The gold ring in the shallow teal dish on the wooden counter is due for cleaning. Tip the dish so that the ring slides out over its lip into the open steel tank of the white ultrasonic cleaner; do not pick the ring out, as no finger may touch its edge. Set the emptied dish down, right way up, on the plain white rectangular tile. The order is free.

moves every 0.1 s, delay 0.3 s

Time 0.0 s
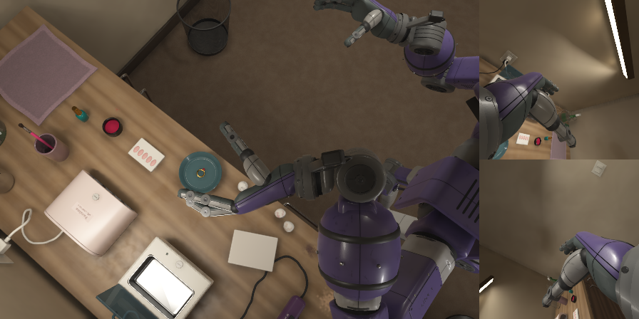C575 R551691377411484457456501590096t515488623i521606624m504606625r487607622e644763382 L487648287419510557552470580096t515512623i521394624m504394625r487393622e550673218

hold
R500497500e497500493 L501497500
R501490499e492497481 L501490499e505487497
R501481499501500501500e490490473 L502481498501500501500e509475495
R501473499e489482473 L502474498e512466494
R501469499e487477476 L502469498e514460495
R501474500500500500500e493477480 L502474499500500500500e513463495
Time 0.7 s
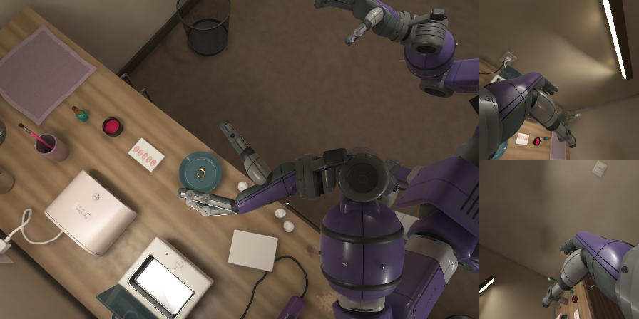C575 R551686376412483456456500590096t515488623i521606624m504606625r487607622e641761375 L488643287419510557553470580096t515512623i521394624m504394625r487393622e552668217

R500477500e498477483 L501476499e512465495
R500480500e502478485 L501480500500500500500e511467496
R500480500e503477486 L501480500e512465496
R500479500e503476484 L500479500e514462496
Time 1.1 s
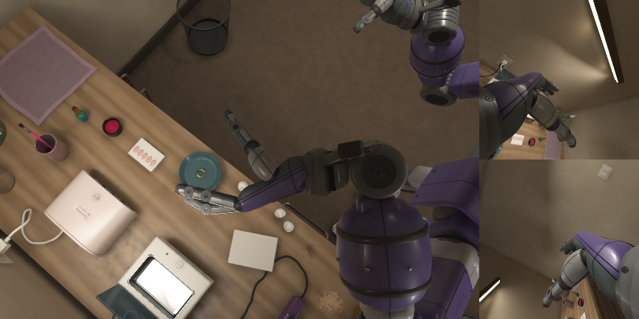C575 R551674376412483456456499590096t515488623i521606624m504606625r487607622e637750366 L488631286419509557553470579096t515512623i521394624m504394625r487393622e558651215

R500480500e503475482 L499481500e516459497
R499487501e507477481 L498487502499500499500e515459499
R498496502499500499500e510482481 L496495503e512465501
R498503502499500499500e505491485 L495502504499500499500e507479502
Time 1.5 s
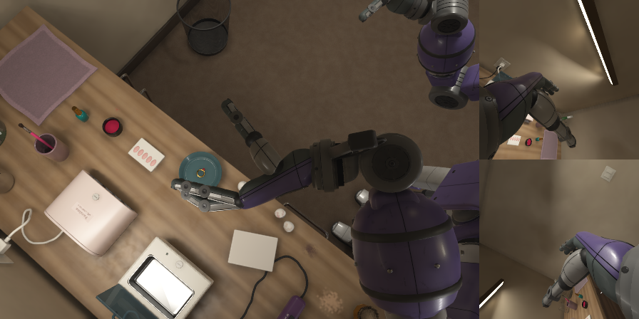C575 R552664376412483456456499590096t515488623i521606624m504606625r487607622e638740360 L489621286419508557553470579096t515512623i521394624m504394625r487393622e564635213

Re500499493 L497505502
R499502500
R500495499500500500500 L502496499500500500500
hold
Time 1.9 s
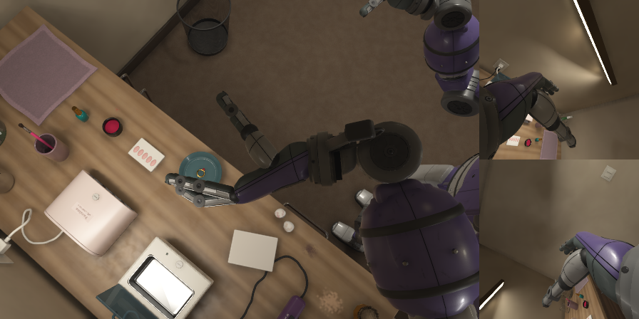C575 R551665377412483456455501590096t515488623i521606624m504606625r487607622e641735354 L487622287419510557552470580096t515512623i521394624m504394625r487393622e567624214

Lt500497501i500503501m500504500r500504500
L499499500501501500500t500491501i500509501m500509500r500510500
R500499500 L498502500504501499500t500488501i500511501m500512500r500512500
L496506502508503498500t500488500i500512500m500512500r500512500
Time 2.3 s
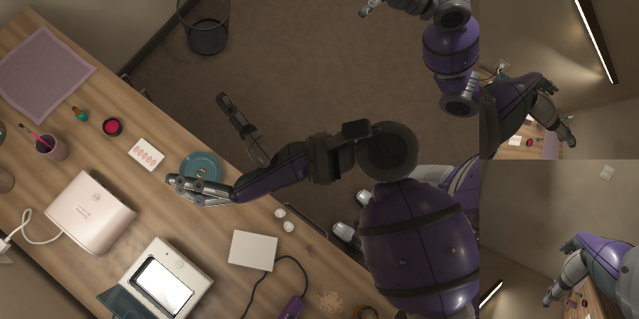C575 R551664377412484456455501590096t515488623i521606624m504606625r487607622e640735354 L487621287419511557552470580096t515512623i521394624m504394625r487393622e567625214

L493511505513505497500t500489500i500511500m500512500r500512500
L489517507520507495500t500488500i500511500m500512500r500512500
L486521508524509494500t500486500i500512500m500512500r500512500
L485524510528510493500t500488500i500511500m500512500r500512500
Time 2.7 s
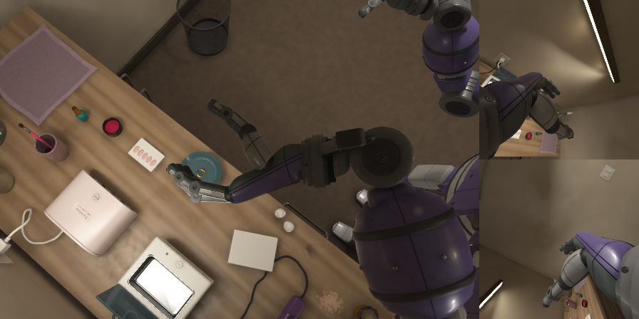C575 R551664377412484456455501590096t515488623i521606624m504606625r487607622e640735354 L486623288421507561554462575076t515499624i521408625m504407625r488407622e566627213

L486525511530511493500t500489500i500512500m500512500r500512500
L488523511530511492500t500491500i500512500m500512500r500512500
L489522510530510492500t500491500i500508500m500510500r500507500
L491521510531510492500t500492500i500506500m500505500r500505500
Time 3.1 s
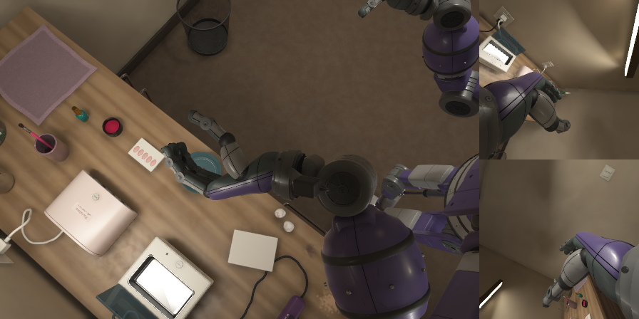C575 R551664377412484456455501590096t515488623i521606624m504606625r487607622e640735354 L480632292430489570558434548047t515484624i521422626m504422625r488422622e560642210

L492521510531510492500t500497500i500504500m500503500r500503500
L493519509530510491500i500502500m500501500
L493518508530510491500t501492498i500506499m500504499e501541506
L494518507530509491500t500499500i500501500m500501500e502540508
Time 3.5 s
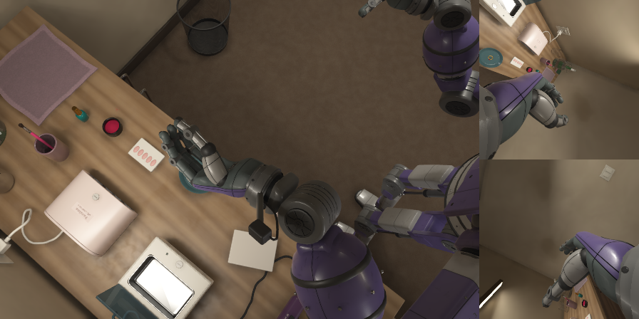C575 R551664377412484456455501590096t515488623i521606624m504606625r487607622e640735354 L475642297438461569552414498025t515473625i521433626m504433625r488433622e556668210

L495519506530509491500t500499500
L495519504529509490500i500498500
L496518503530509490500
L497520503529509490500i500499500
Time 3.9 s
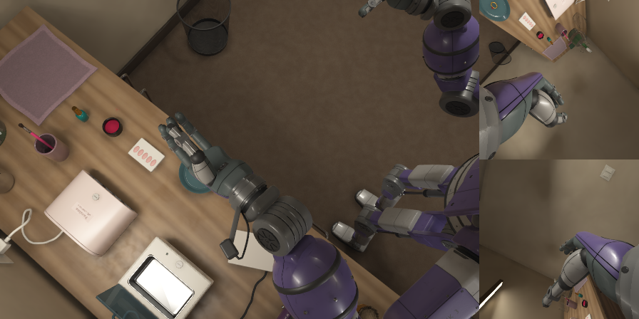C575 R551664377412484456456501590096t515488623i521606624m504606625r487607622e640736354 L473649300441441554536420452020t515471624i521436625m504435625r488434622e557686213

L496521503530509489500
L496522500530508489500
L496523497529507489500
L498523498529508489500
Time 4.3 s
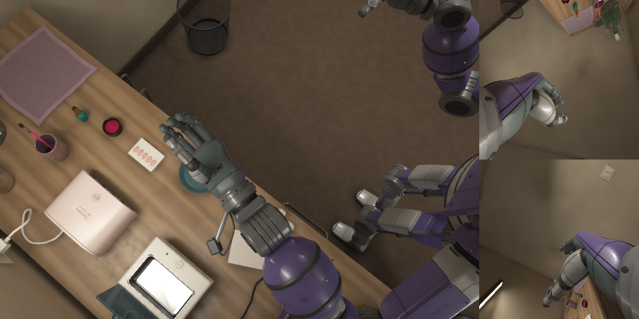C575 R551664377412484456455501590096t515488623i521606624m504606625r487607622e640735354 L471657301436430533516446418022t515472624i521435625m504435625r488434622e558693215

L497524498530507488500
L498527498530506488500
L499529499530506487500
L499531500530506487500
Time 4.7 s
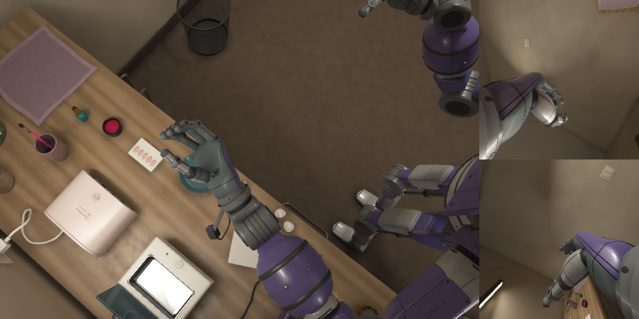C575 R551664377412484456456501590096t515488623i521606624m504606625r487607622e640735354 L469666299428432512502480402022t515472624i521435625m504435625r488434622e557689214

L498532500530505487500
L499534500529503487500
L501536501529503486500
L502538503530502485500
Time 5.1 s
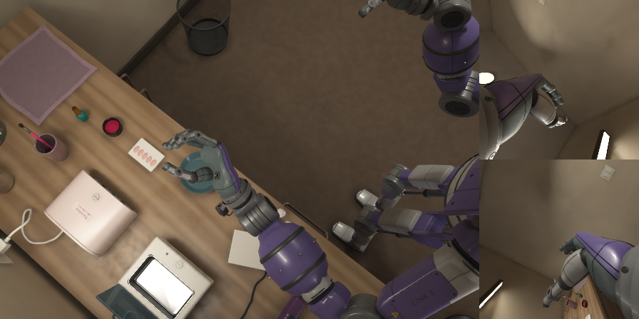C575 R551664377412484456456501590096t515488623i521606624m504606625r487607622e640735354 L468680297416446491494526404022t515472624i521435625m504435625r488434622e559704222

L502539505529501485500
L504541507529500485500
L505542509529499485500
L508542511528498484500
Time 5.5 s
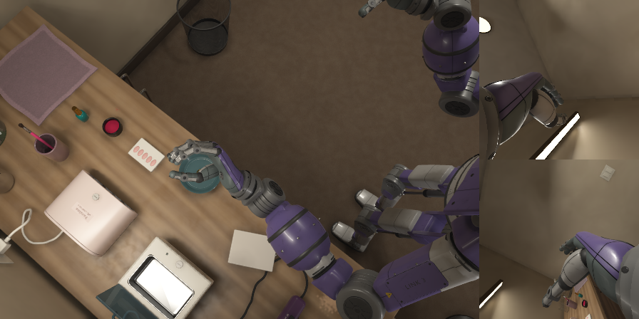C575 R551664376412484456456501590096t515488623i521606624m504606625r487607622e640735354 L468697298407472476500565424022t515472624i521435625m504435625r488434622e563718233

L510542514527497484500
L512543517527495483500
L513540518525494484500
L516537520523494485500
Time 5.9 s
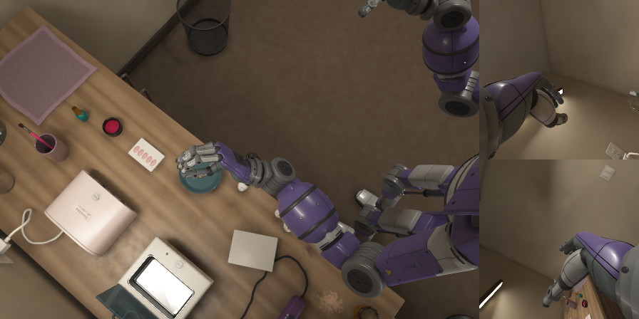C575 R551664377412484456456501590096t515488623i521606624m504606625r487607622e640735354 L470716302405506469519589459022t515472624i521435625m504435625r488434622e570729247

L518535520521494485500
L518531520519493485500e511503529
L518526520516493487500e502499521
L517522519514494489500e497497515
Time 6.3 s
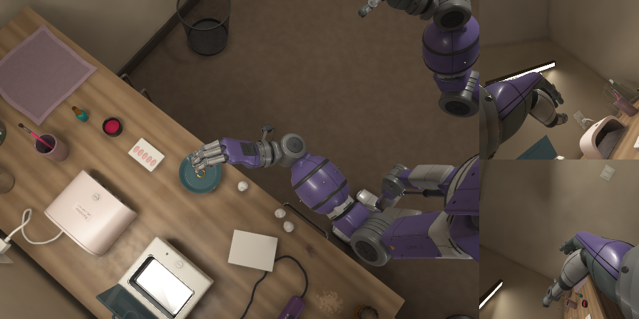C575 R551664377412484456456501590096t515488623i521606624m504606625r487607622e640735354 L478737311414543471545589500022t515472624i521435625m504435625r488434622e581737268

L516521517512495490500e496497512
L511514512509496492500e494496508
L508510508506497494500e494497505
L504505504503498497500e494498501
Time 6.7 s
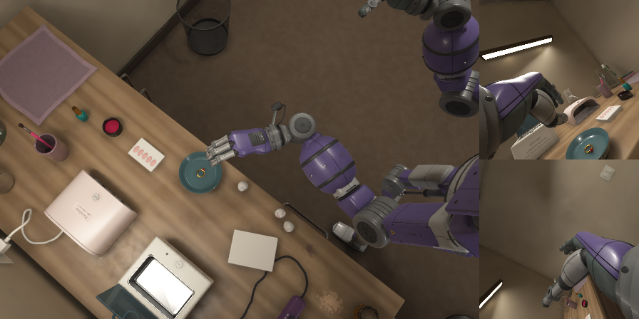C575 R551664377412484456456501590096t515488623i521606624m504606625r487607622e640735354 L485747318425561475557579521022t515472624i521435625m504435625r488434622e581736274

L502503502501499498500e495498500
hold
hold
L500500500
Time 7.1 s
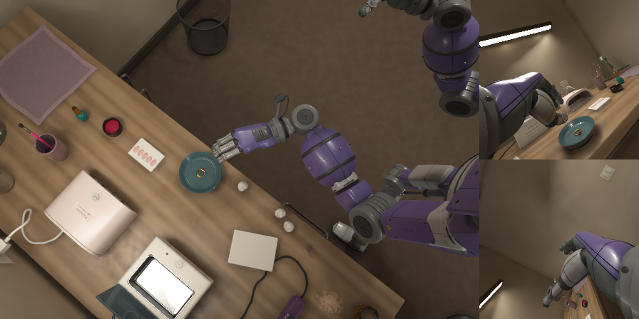C575 R551664377412484456456501590096t515488623i521606624m504606625r487607622e640735354 L488751322430568477561573530022t515472624i521435625m504435625r488434622e578735276

hold
L500501500
L500505499
L500511499e495499496
L500519498501500500500e493498495
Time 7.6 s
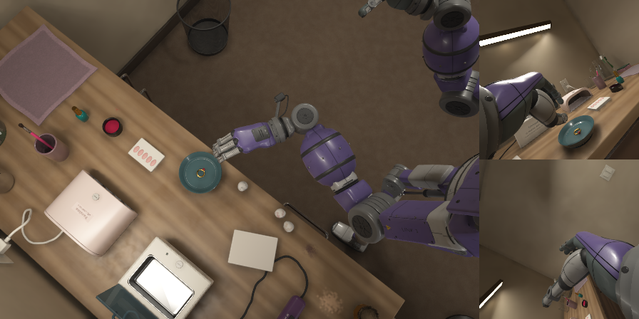C575 R551664377412484456455501590096t515488623i521606624m504606625r487607622e640735354 L488751322431568477562573530022t515472624i521435625m504435625r488434622e578735276

L499525496e497499497
L499527496e501499501
L498526496
L496521496
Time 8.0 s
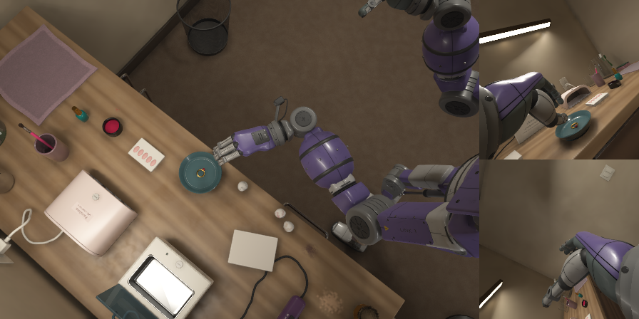C575 R551664377412484456455501590096t515488623i521606624m504606625r487607622e640735354 L488759321431568477562573530022t515472624i521435625m504435625r488434622e576734275

L494517497
L493512497
L493510498
L494508498
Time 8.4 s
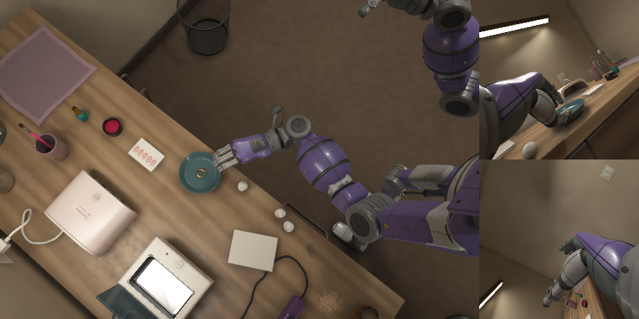C575 R551664377412484456455501590096t515488623i521606624m504606625r487607622e640735354 L486768319431568477562573531022t515472624i521435625m504435625r488434622e576734277

L496505498
L497503499
L498502499500500501500
hold
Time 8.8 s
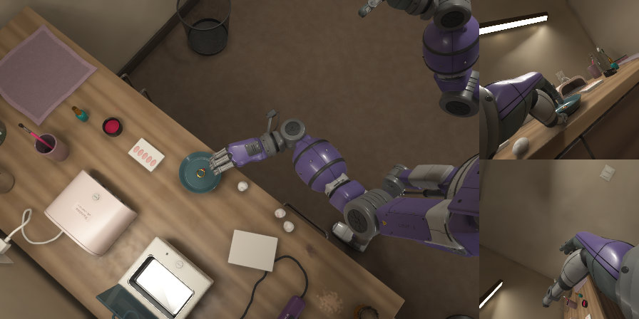C575 R551664377412484456456501590096t515488623i521606624m504606625r487607622e640735354 L484772318431568477562573530022t515472624i521435625m504435625r488434622e575733278

hold
hold
L500502500t499501500
L500503500
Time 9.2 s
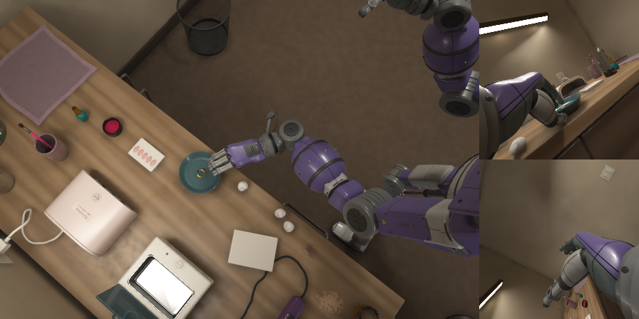C575 R551664377412484456455501590096t515488623i521606624m504606625r487607622e640735354 L483772318430568477561573530021t515471624i521435625m504435625r488434622e575733279

L500503500t499502501
L500500500
Lt499504501
Lt499505501
hold
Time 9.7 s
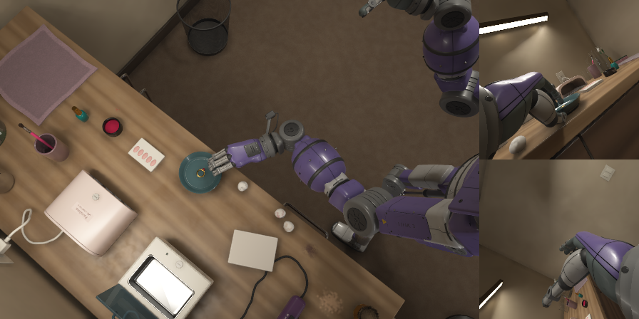C575 R551664377412484456455501590096t515488623i521606624m504606625r487607622e640735354 L484772318430568477561573530020t515469624i521435625m504435625r488434622e575733279

hold
Lt499505501
Lt500501501i500502500m500502500r500502500
L500502500t500497500i500505500m500505500r500505500
L500503500t500496500i500505500m500505500r500505500
L500503500t500496500i500506500m500505500r500505500
L499503500t500501500i500506500m500505500r500505500
L499503500i500506500m500505500r500505500
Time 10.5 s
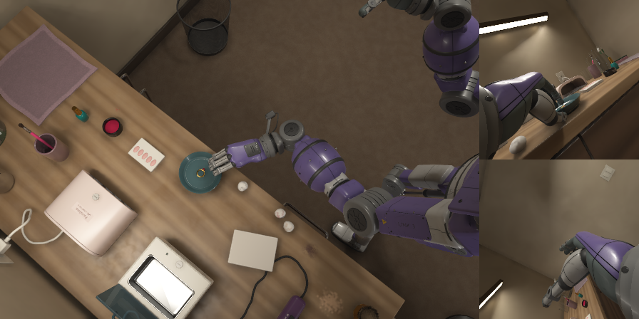C575 R551664377412484456455501590096t515488623i521606624m504606625r487607622e640735354 L484773318430568477561573530013t515467624i521439626m504439625r488438622e575733279

L500503500i500506500m500505500r500505500
L500503500i500506500m500506500r500500499
Lt500498500i500504499m500502499r500503499
Lt502483494i499512494m500505497r501505498
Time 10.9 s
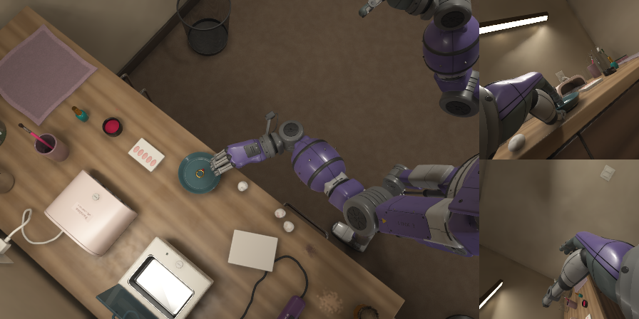C575 R551664377412484456455501590096t515488623i521606624m504606625r487607622e640735354 L484774318430568477561573531004t516464623i521445626m504445626r487442622e575732280

Lt504469485i498520489m501508495r501505498
Lt505464479i498522486m501510494r501506498
Lt505465480i498524487m501511494
Lt504466481r500506498
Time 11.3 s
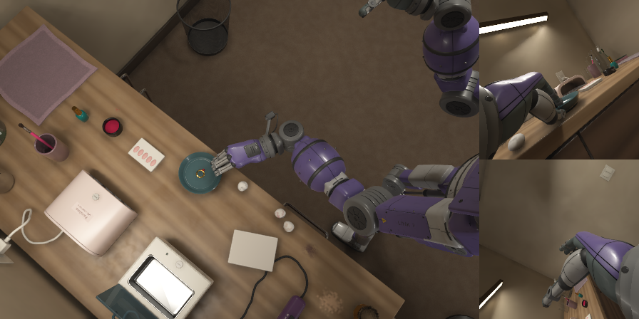C575 R551664377412484456455501590096t515488623i521606624m504606625r487607622e640735354 L483774318430568477561573530000t516461623i521448626m504448625r488442622e575732280

Li498525487m500512494r500507497
hold
hold
L501499499500500501500
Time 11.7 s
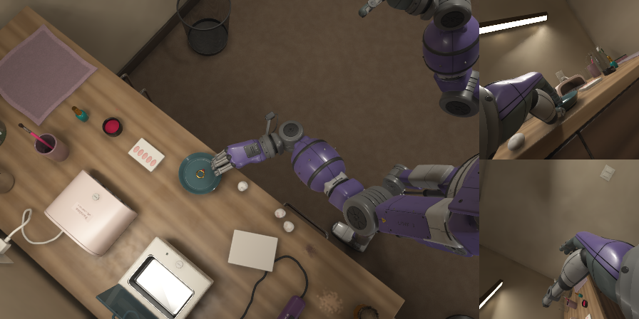C575 R551664377412484456455501590096t515488623i521606624m504606625r487607622e640735354 L484774318430568477561573530000t516460622i521447625m506448624r488443622e575732280

L501497498498500501500
L500492495497500502500
L499488492496499504500i498526486r501504499
L499484487495499505500t502472486i498523489m498508496r501502500
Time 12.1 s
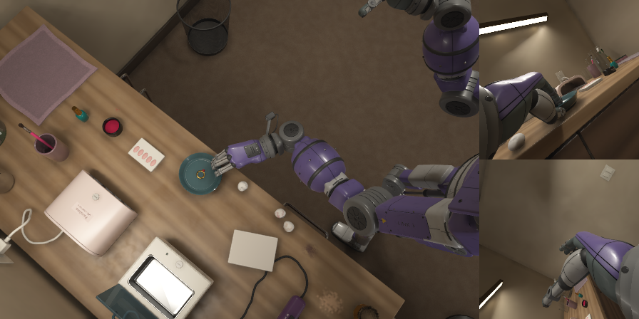C575 R551664377412484456455501590096t515488623i521606624m504606625r487607622e640735354 L484774318430567477561574530000t516460622i521447626m506448625r487444621e575733280

L499480481495499504500t500478490i499521490m498507497r500500501
L498478474496498503500r500501500
L498477469498498502500t500476488i498522489m501507496r500503499
L498477467499498501500t501472485i499525487m501508495r500503499
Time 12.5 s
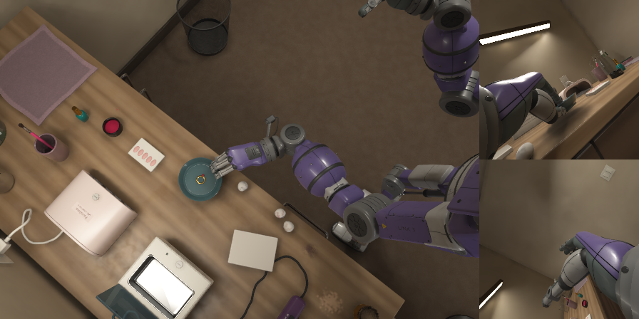C575 R551664377412484456455501590096t515488623i521606624m504606625r487607622e640735354 L483768313427562472557578525000t518459622i521446626m505449625r488445621e575733276

L497476463499497501500t502468482i499527485m501509494r500504499
L497477463500497500500t502467481
L498477463500497500500r501505498
L498477463i498527485m502509495
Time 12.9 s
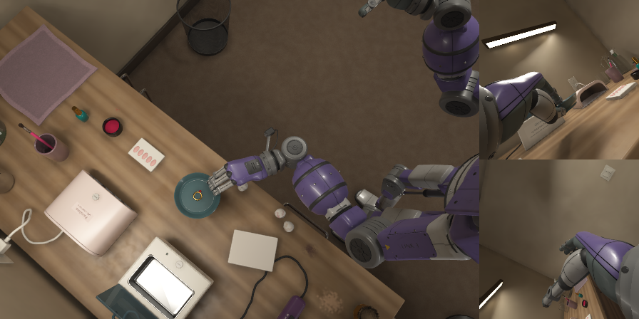C575 R551664377412484456455501590096t515488623i521606624m504606625r487607622e640735354 L483758300427560468555580525000t517460622i521447626m503449625r488446621e575734262

L497479463499498501500e498490468
L497482462498497500500e498489469
L497485461497497499500e500489471
L497491460496497498500e501489472
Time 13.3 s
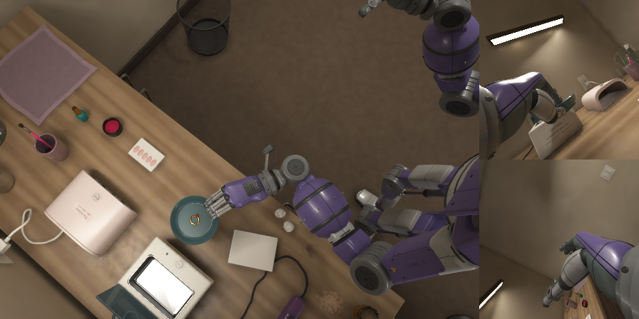C575 R551664377412484456455501590096t515488623i521606624m504606625r487607622e640735354 L482748283428560466554580526000t517459622i521446626m503449624r488447621e576732248

L497494461496497498500t500467482e501488474
L497498460495497498500
L496500459493497497500
L497502460493497497500
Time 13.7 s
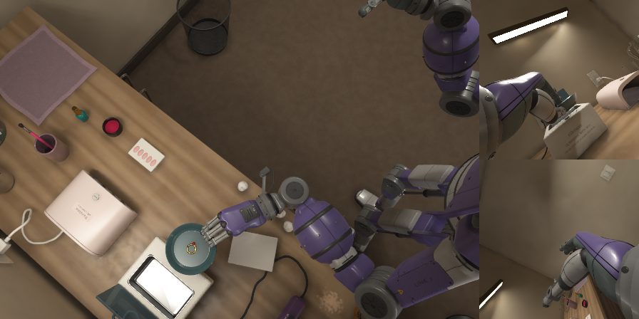C575 R551664377412484456455501590096t515488623i521606624m504606625r487607622e640735354 L481743264431560459555580525000t517459622i521446626m504449624r488447621e576726232

L498502463494497497500
L498501468495498498500
L498501474496498498500e500488486
L498501482
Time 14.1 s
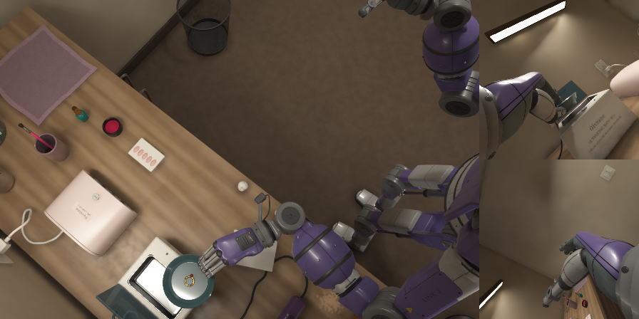C575 R551664377412484456455501590096t515488623i521606624m504606625r487607622e640735354 L480743246436559451558579520000t517459622i521446626m504449624r488447621e578721222

L499500488498499499500
L500500495
Lt499467481i498528484r500503499
hold
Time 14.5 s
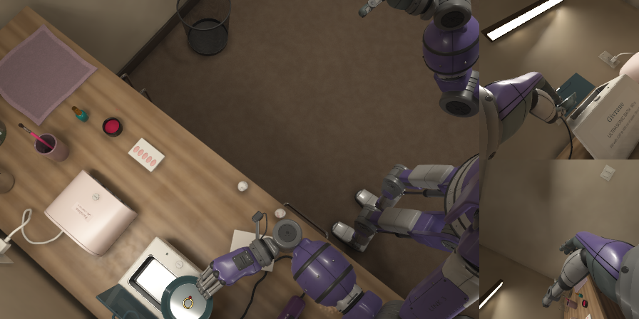C575 R551664377412484456455501590096t515488623i521606624m504606625r487607622e640735354 L479744238438559448559578518000t517459622i521446626m504449624r488447621e578717217

hold
L499500501497500499500
L497500503494500497500
L495499504490500495500
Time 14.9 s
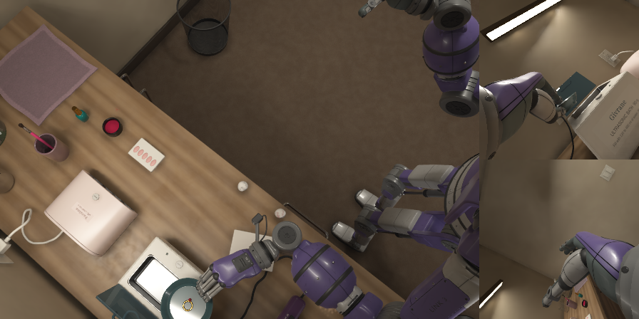C575 R551664377412484456455501590096t515488623i521606624m504606625r487607622e640735354 L479743237438559447559578518000t517459622i521446626m504449625r487446622e578717217

L495498504487500493500
L495497502485500491500
L496498501484500491500
L495498500484500491500t498468481r501505498
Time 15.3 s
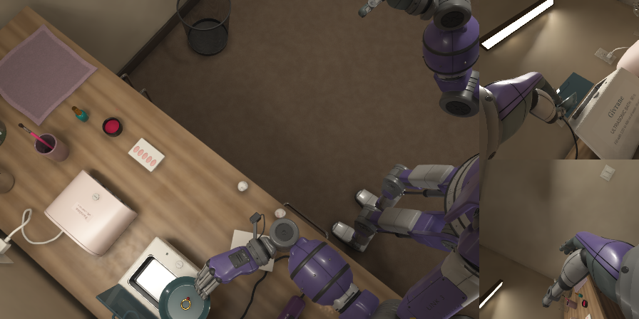C575 R551664377412484456456501590096t515488623i521606624m504606625r487607622e640735354 L477743238443555440565576507000t517459622i521446626m504449625r487446622e575716219

L495499499485500490500
L495499499485500490500
L495499499484500491500
L494500499484500491500e489494503
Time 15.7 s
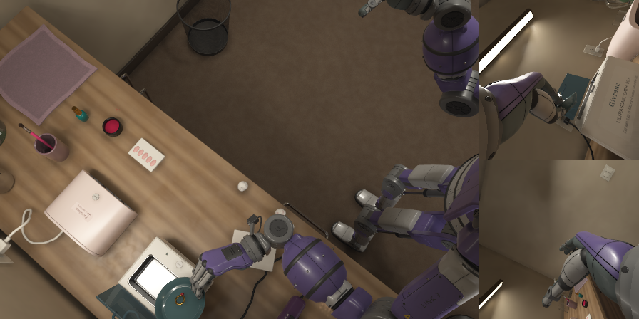C575 R551664377412484456456501590096t515488623i521606624m504606625r487607622e640735354 L475742238450548427576565491000t517459622i521447626m504449625r488446622e572714220

L493500499484500490500
L493501498484500490500
L493501499484500491500
L493501499485500491500
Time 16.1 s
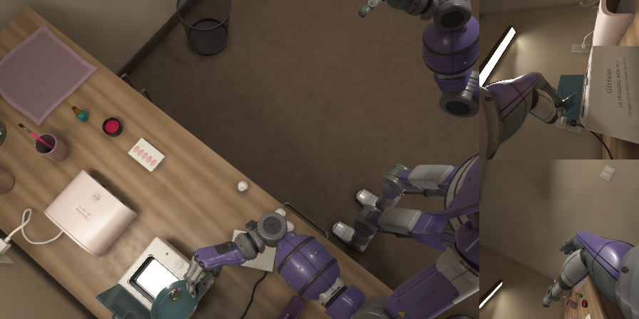C575 R551664377412484456456501590096t515488623i521606624m504606625r487607622e640735354 L473742237456537418583551479000t517459622i521447626m504449625r488446622e568713221

L494501500486500491500
L495502501487500492500
L496503502487500492500
L496501503488500493500t497468482
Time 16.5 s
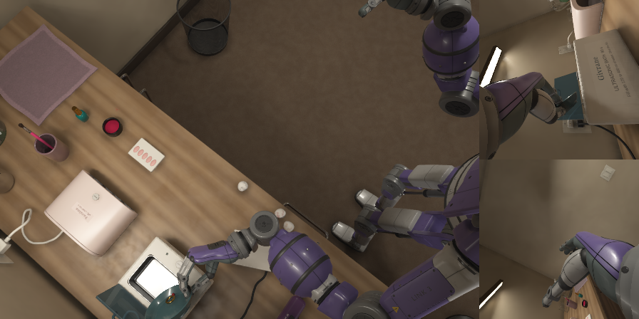C575 R551664377412484456456501590096t515488623i521606624m504606625r487607622e640735354 L471742236461524411589532469000t517459622i521447626m504449625r488446622e565712224

L497501504488500493500
L498501504488500493500
L498500504488500493500
L498501504488500493500
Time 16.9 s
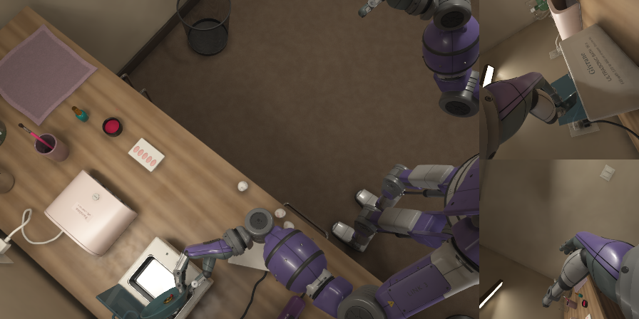C575 R551664377412484456456501590096t515488623i521606624m504606625r487607622e640735354 L469742237463509407593513464000t516459622i521447626m504449625r488446622e562712227

L497500504488500493500
L497500504488500493500
L497500504489500493500
L499501503492500495500
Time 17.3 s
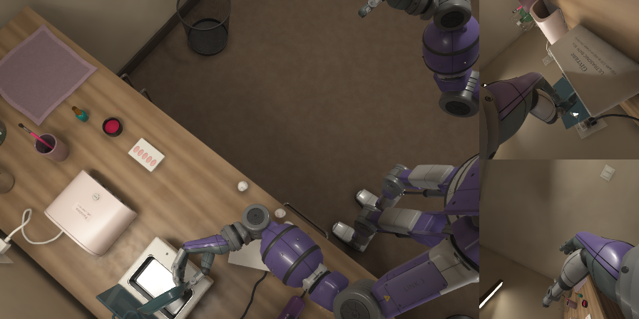C575 R551664377412484456456501590096t515488623i521606624m504606625r487607622e640735354 L468742239463496407593496464000t516460622i521447626m504449625r488445622e560713230

L499499502495500497500
hold
hold
hold
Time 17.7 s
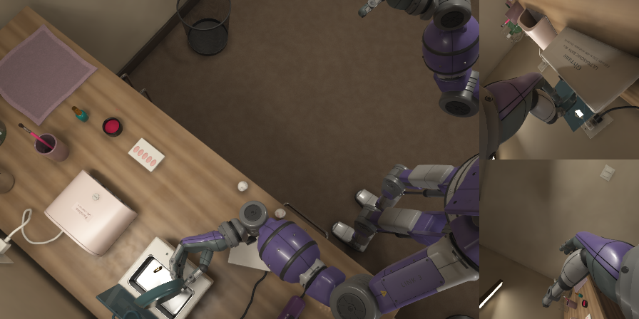C575 R551664377412484456456501590096t515488623i521606624m504606625r487607622e640735354 L467742240463488408592485465000t516460622i521447625m504449625r488445622e559713232

hold
hold
hold
L501500499501500501500
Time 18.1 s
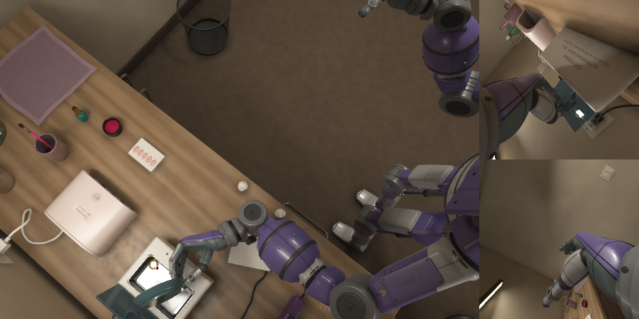C575 R551664377412484456455501590096t515488623i521606624m504606625r487607622e640735354 L467742240463488408592483465000t516460622i521447625m504449625r488445622e559713232

L501499498504500503500
L501497497507500505500
L502496497510500506500
L504496496513500508500
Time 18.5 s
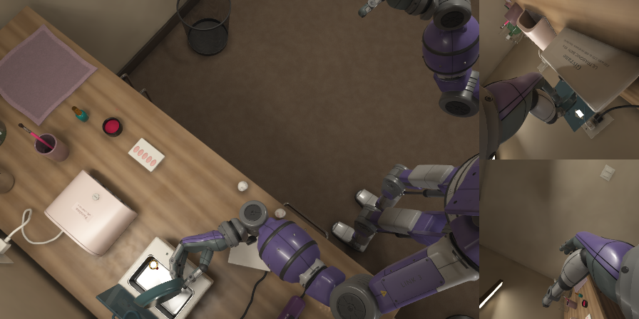C575 R551664377412484456455501590096t515488623i521606624m504606625r487607622e640735354 L467742240463489408592486465000t516460622i521447625m504449625r488445622e559713232

L506497496515501509500e504495488
L509496499516501508500
L513496502517502507500
L518497505517503506500
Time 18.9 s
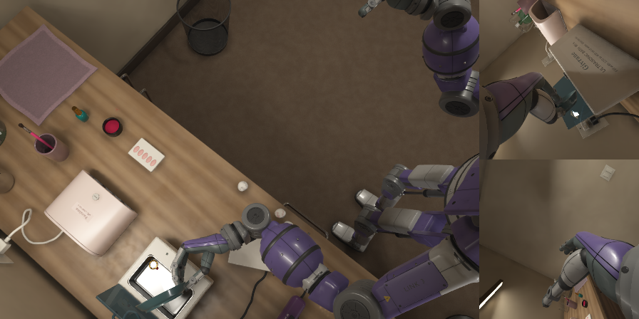C575 R551664377412484456455501590096t515488623i521606624m504606625r487607622e640735354 L469741238463503407593503463000t516460622i521447625m504449625r488445622e561712228

L521497508517504506500
L522498510517504505500
L523498510517504505500
L524498510517504504500
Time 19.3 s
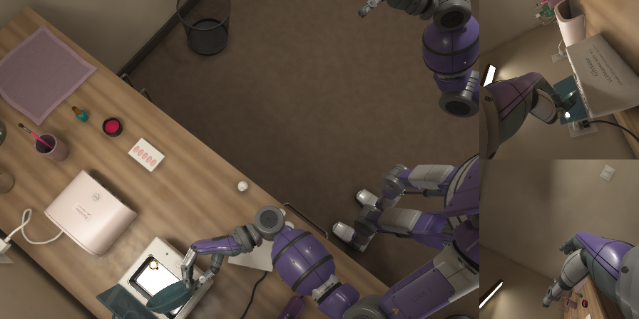C575 R551664377412484456455501590096t515488623i521606624m504606625r487607622e640735354 L474740240459520411590520462000t516460622i521447625m504449625r488445622e564710222

L524498510517504504500
L524498510517504505500e511492485
L524498510517505505500e512492485
L523498510517505504500e514494486
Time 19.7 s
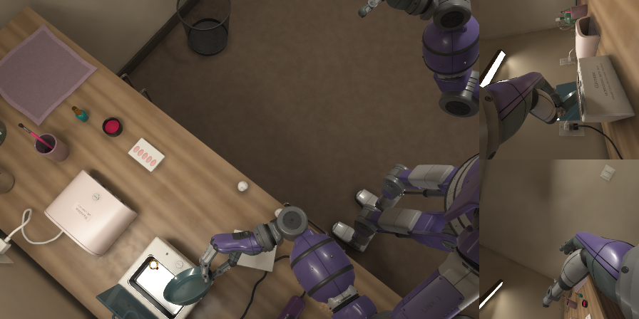C575 R551664377412484456455501590096t515488623i521606624m504606625r487607622e640735354 L484740245451539422586535464000t516460622i521447625m504449625r488445622e569707215

L524499510517504504500t497467482m501509496r500507497e516497488
L524499509517504505500e517497489
L523499509517504505500
L524500510517505504500
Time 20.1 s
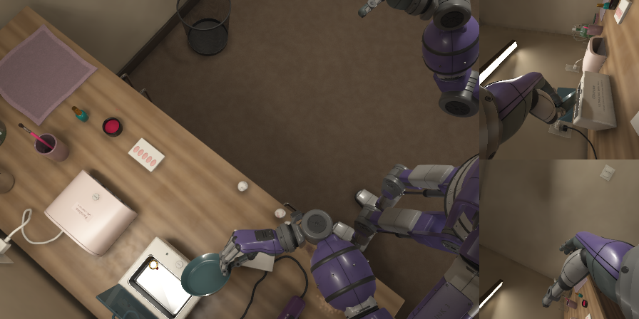C575 R551664376412484456455501590096t515488623i521606624m504606625r487607622e640735354 L495740251442556441580552470000t516460623i521447625m504449625r487445622e577704207

L523500509517505504500
L524499509518504505500
L524499509518504505500
L524501509517505505500e521500493
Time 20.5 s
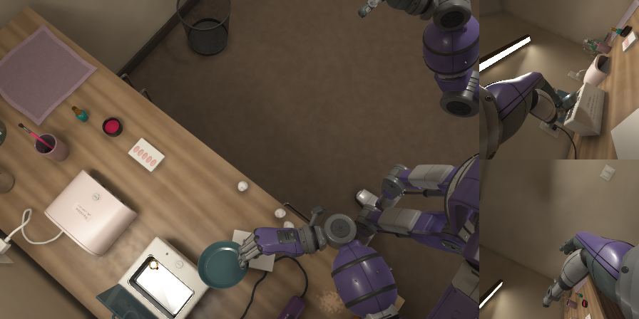C575 R551664377412484456455501590096t515488623i521606624m504606625r487607622e640735354 L505740256434565461575563479000t516460623i521447625m504449625r487446622e585703203

L522504509516505504500
L518512507513503504500
L515520506511503503500
L511530505509502502500
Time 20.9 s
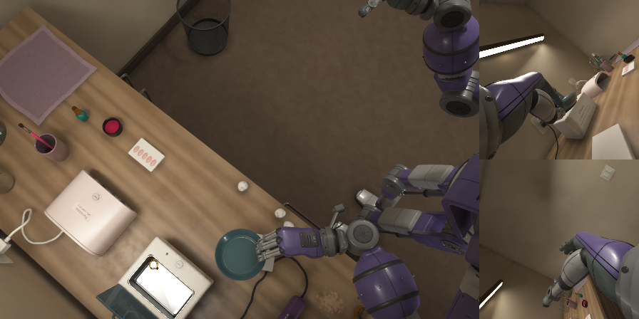C575 R551664377412484456455501590096t515488623i521606624m504606625r487607622e640735354 L514741260429567480569571491000t516460623i521447625m504449625r487446622e593703200

L508537503506502502500e511517510
L506539502504501501500e506517512
L505537502503501500500
L503530501502501500500
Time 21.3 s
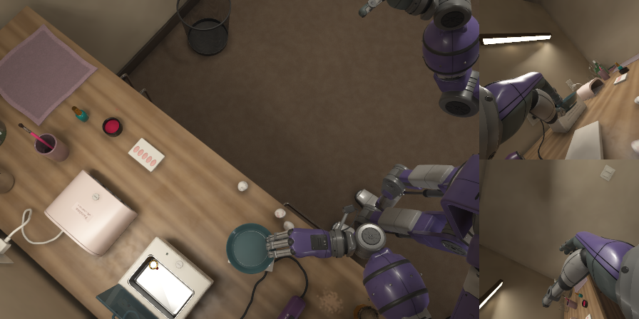C575 R551664377412484456455501590096t515488623i521606624m504606625r487607622e640735354 L520753263425566494566575500000t516460623i521447625m504449625r487446622e602710203

L502524500
L500518500
L500512500
L500506500t496467481m501508495r502507497
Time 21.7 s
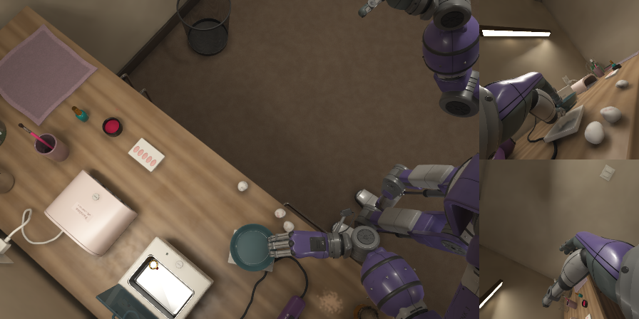C575 R551664377412484456455501590096t515488623i521606624m504606625r487607622e640735354 L521765264425566497566575502000t516460623i521447625m504449625r487446622e604715207

L500504500
hold
hold
hold
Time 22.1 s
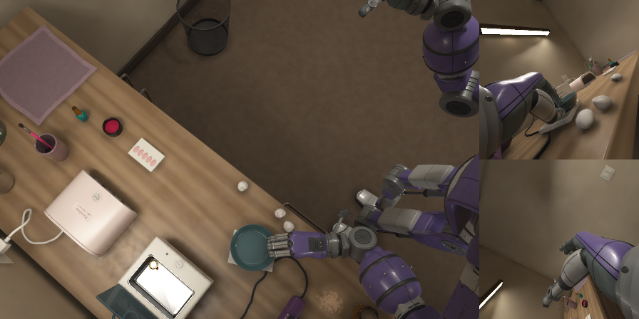C575 R551664377412484456455501590096t515488623i521606624m504606625r487607622e640735354 L521770264425566497566576502000t515460623i521447625m504449625r487445622e604718209

L500501499501500500500t497482493i499514494m500504498r500504499
L500500499t500501500i500501500m500501500r500501500
L500500499i500499500m500499500r500499500
L500500500t500501500i500499500m500498500r500498499
L500499500t499501499i500498499m500498499r500498499
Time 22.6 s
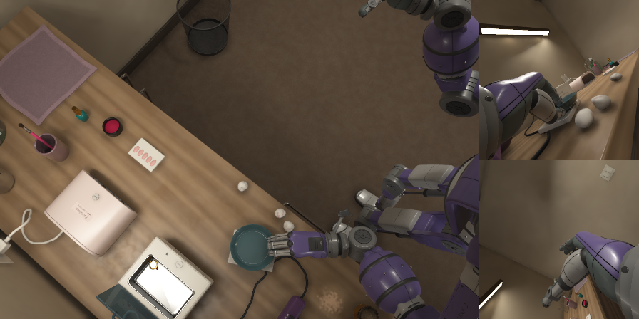C575 R551664377412484456455501590096t515488623i521606624m504606625r487607622e640735354 L521770264424566497565576502000t515460623i521447625m504448625r487445622e604718209

L501498500t499502500i500498500m500497500r500497500
L501496500t499510501i500489500m500490500r501491500
L502495500t499518501i500484499m500485500r500487500
L504492500t500520501i500482499m500482500r500484499
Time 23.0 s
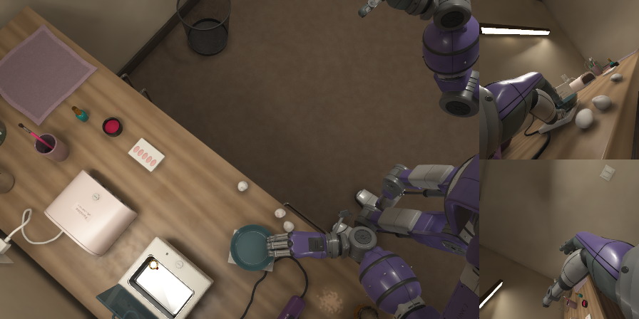C575 R551664377412484456455501590096t515488623i521606624m504606625r487607622e640735354 L521770264425566497566575502002t516462623i521445626m504446625r487443622e604718209

L505489500t500523500i500483499m500481500r500483499
L508484500t500526499i500483500m500481500r500484500
L510479500t500518500i500486501m500484500r500485500
L514473500t500506500e503485488
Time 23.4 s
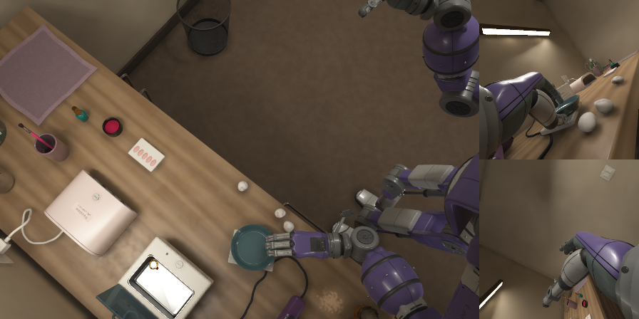C575 R551664377412484456455501590096t515488623i521606624m504606625r487607622e640735354 L522767264425566498566575502031t515476624i521430625m504432625r487430622e605717208

L517468500t500498501i500496500m500496500e504483487
L518466501e506482486
L517468500t500498500e506484489
L513473500e504487492
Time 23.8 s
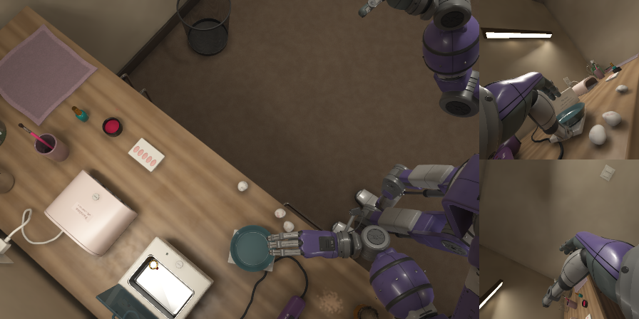C575 R551664377412484456455501590096t515488623i521606624m504606625r487607622e640735354 L528756264425566498566575502073t515499624i521411626m504411625r487411622e607710202

L509483500t500499500e504492495
L504492500e501497499
hold
hold
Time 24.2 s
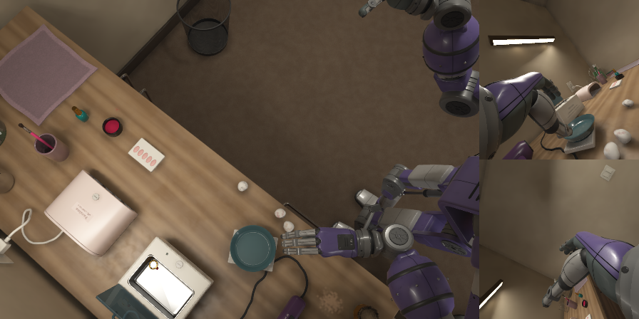C575 R551664377412484456455501590096t515488623i521606624m504606625r487607622e640735354 L534745264425566498566575502071t515496624i521411625m504411625r487410622e609705199

hold
hold
hold
hold
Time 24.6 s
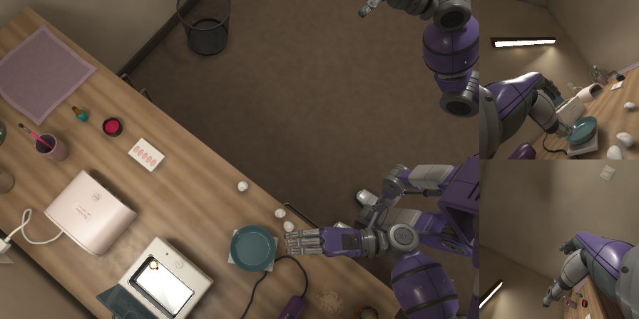C575 R551664377412484456455501590096t515488623i521606624m504606625r487607622e640735354 L535743264425566497566575502070t515496624i521411625m504411625r487410622e609704198

hold
hold
hold
hold
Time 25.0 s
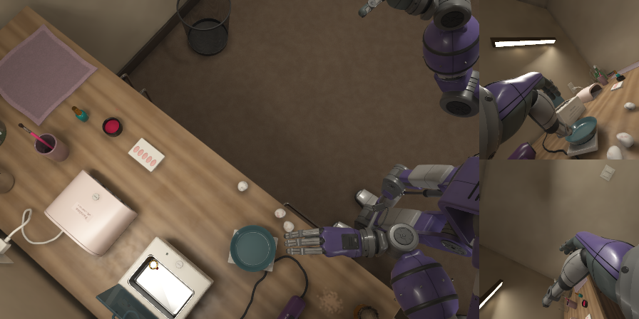C575 R551664377412484456455501590096t515488623i521606624m504606625r487607622e640735354 L535743264425566497566575502070t515496624i521411625m504411625r487410622e609704198

hold
hold
hold
hold
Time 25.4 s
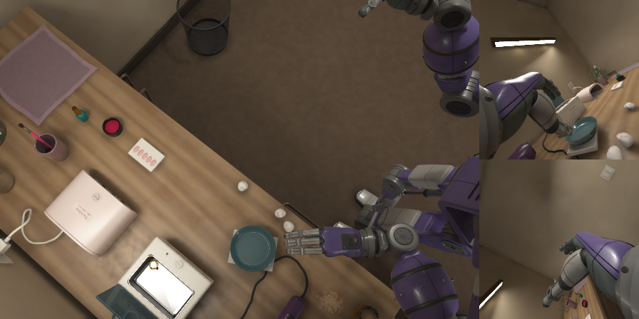C575 R551664377412484456455501590096t515488623i521606624m504606625r487607622e640735354 L535743264425566497566575502070t515496624i521411625m504411625r487410622e609704198

done
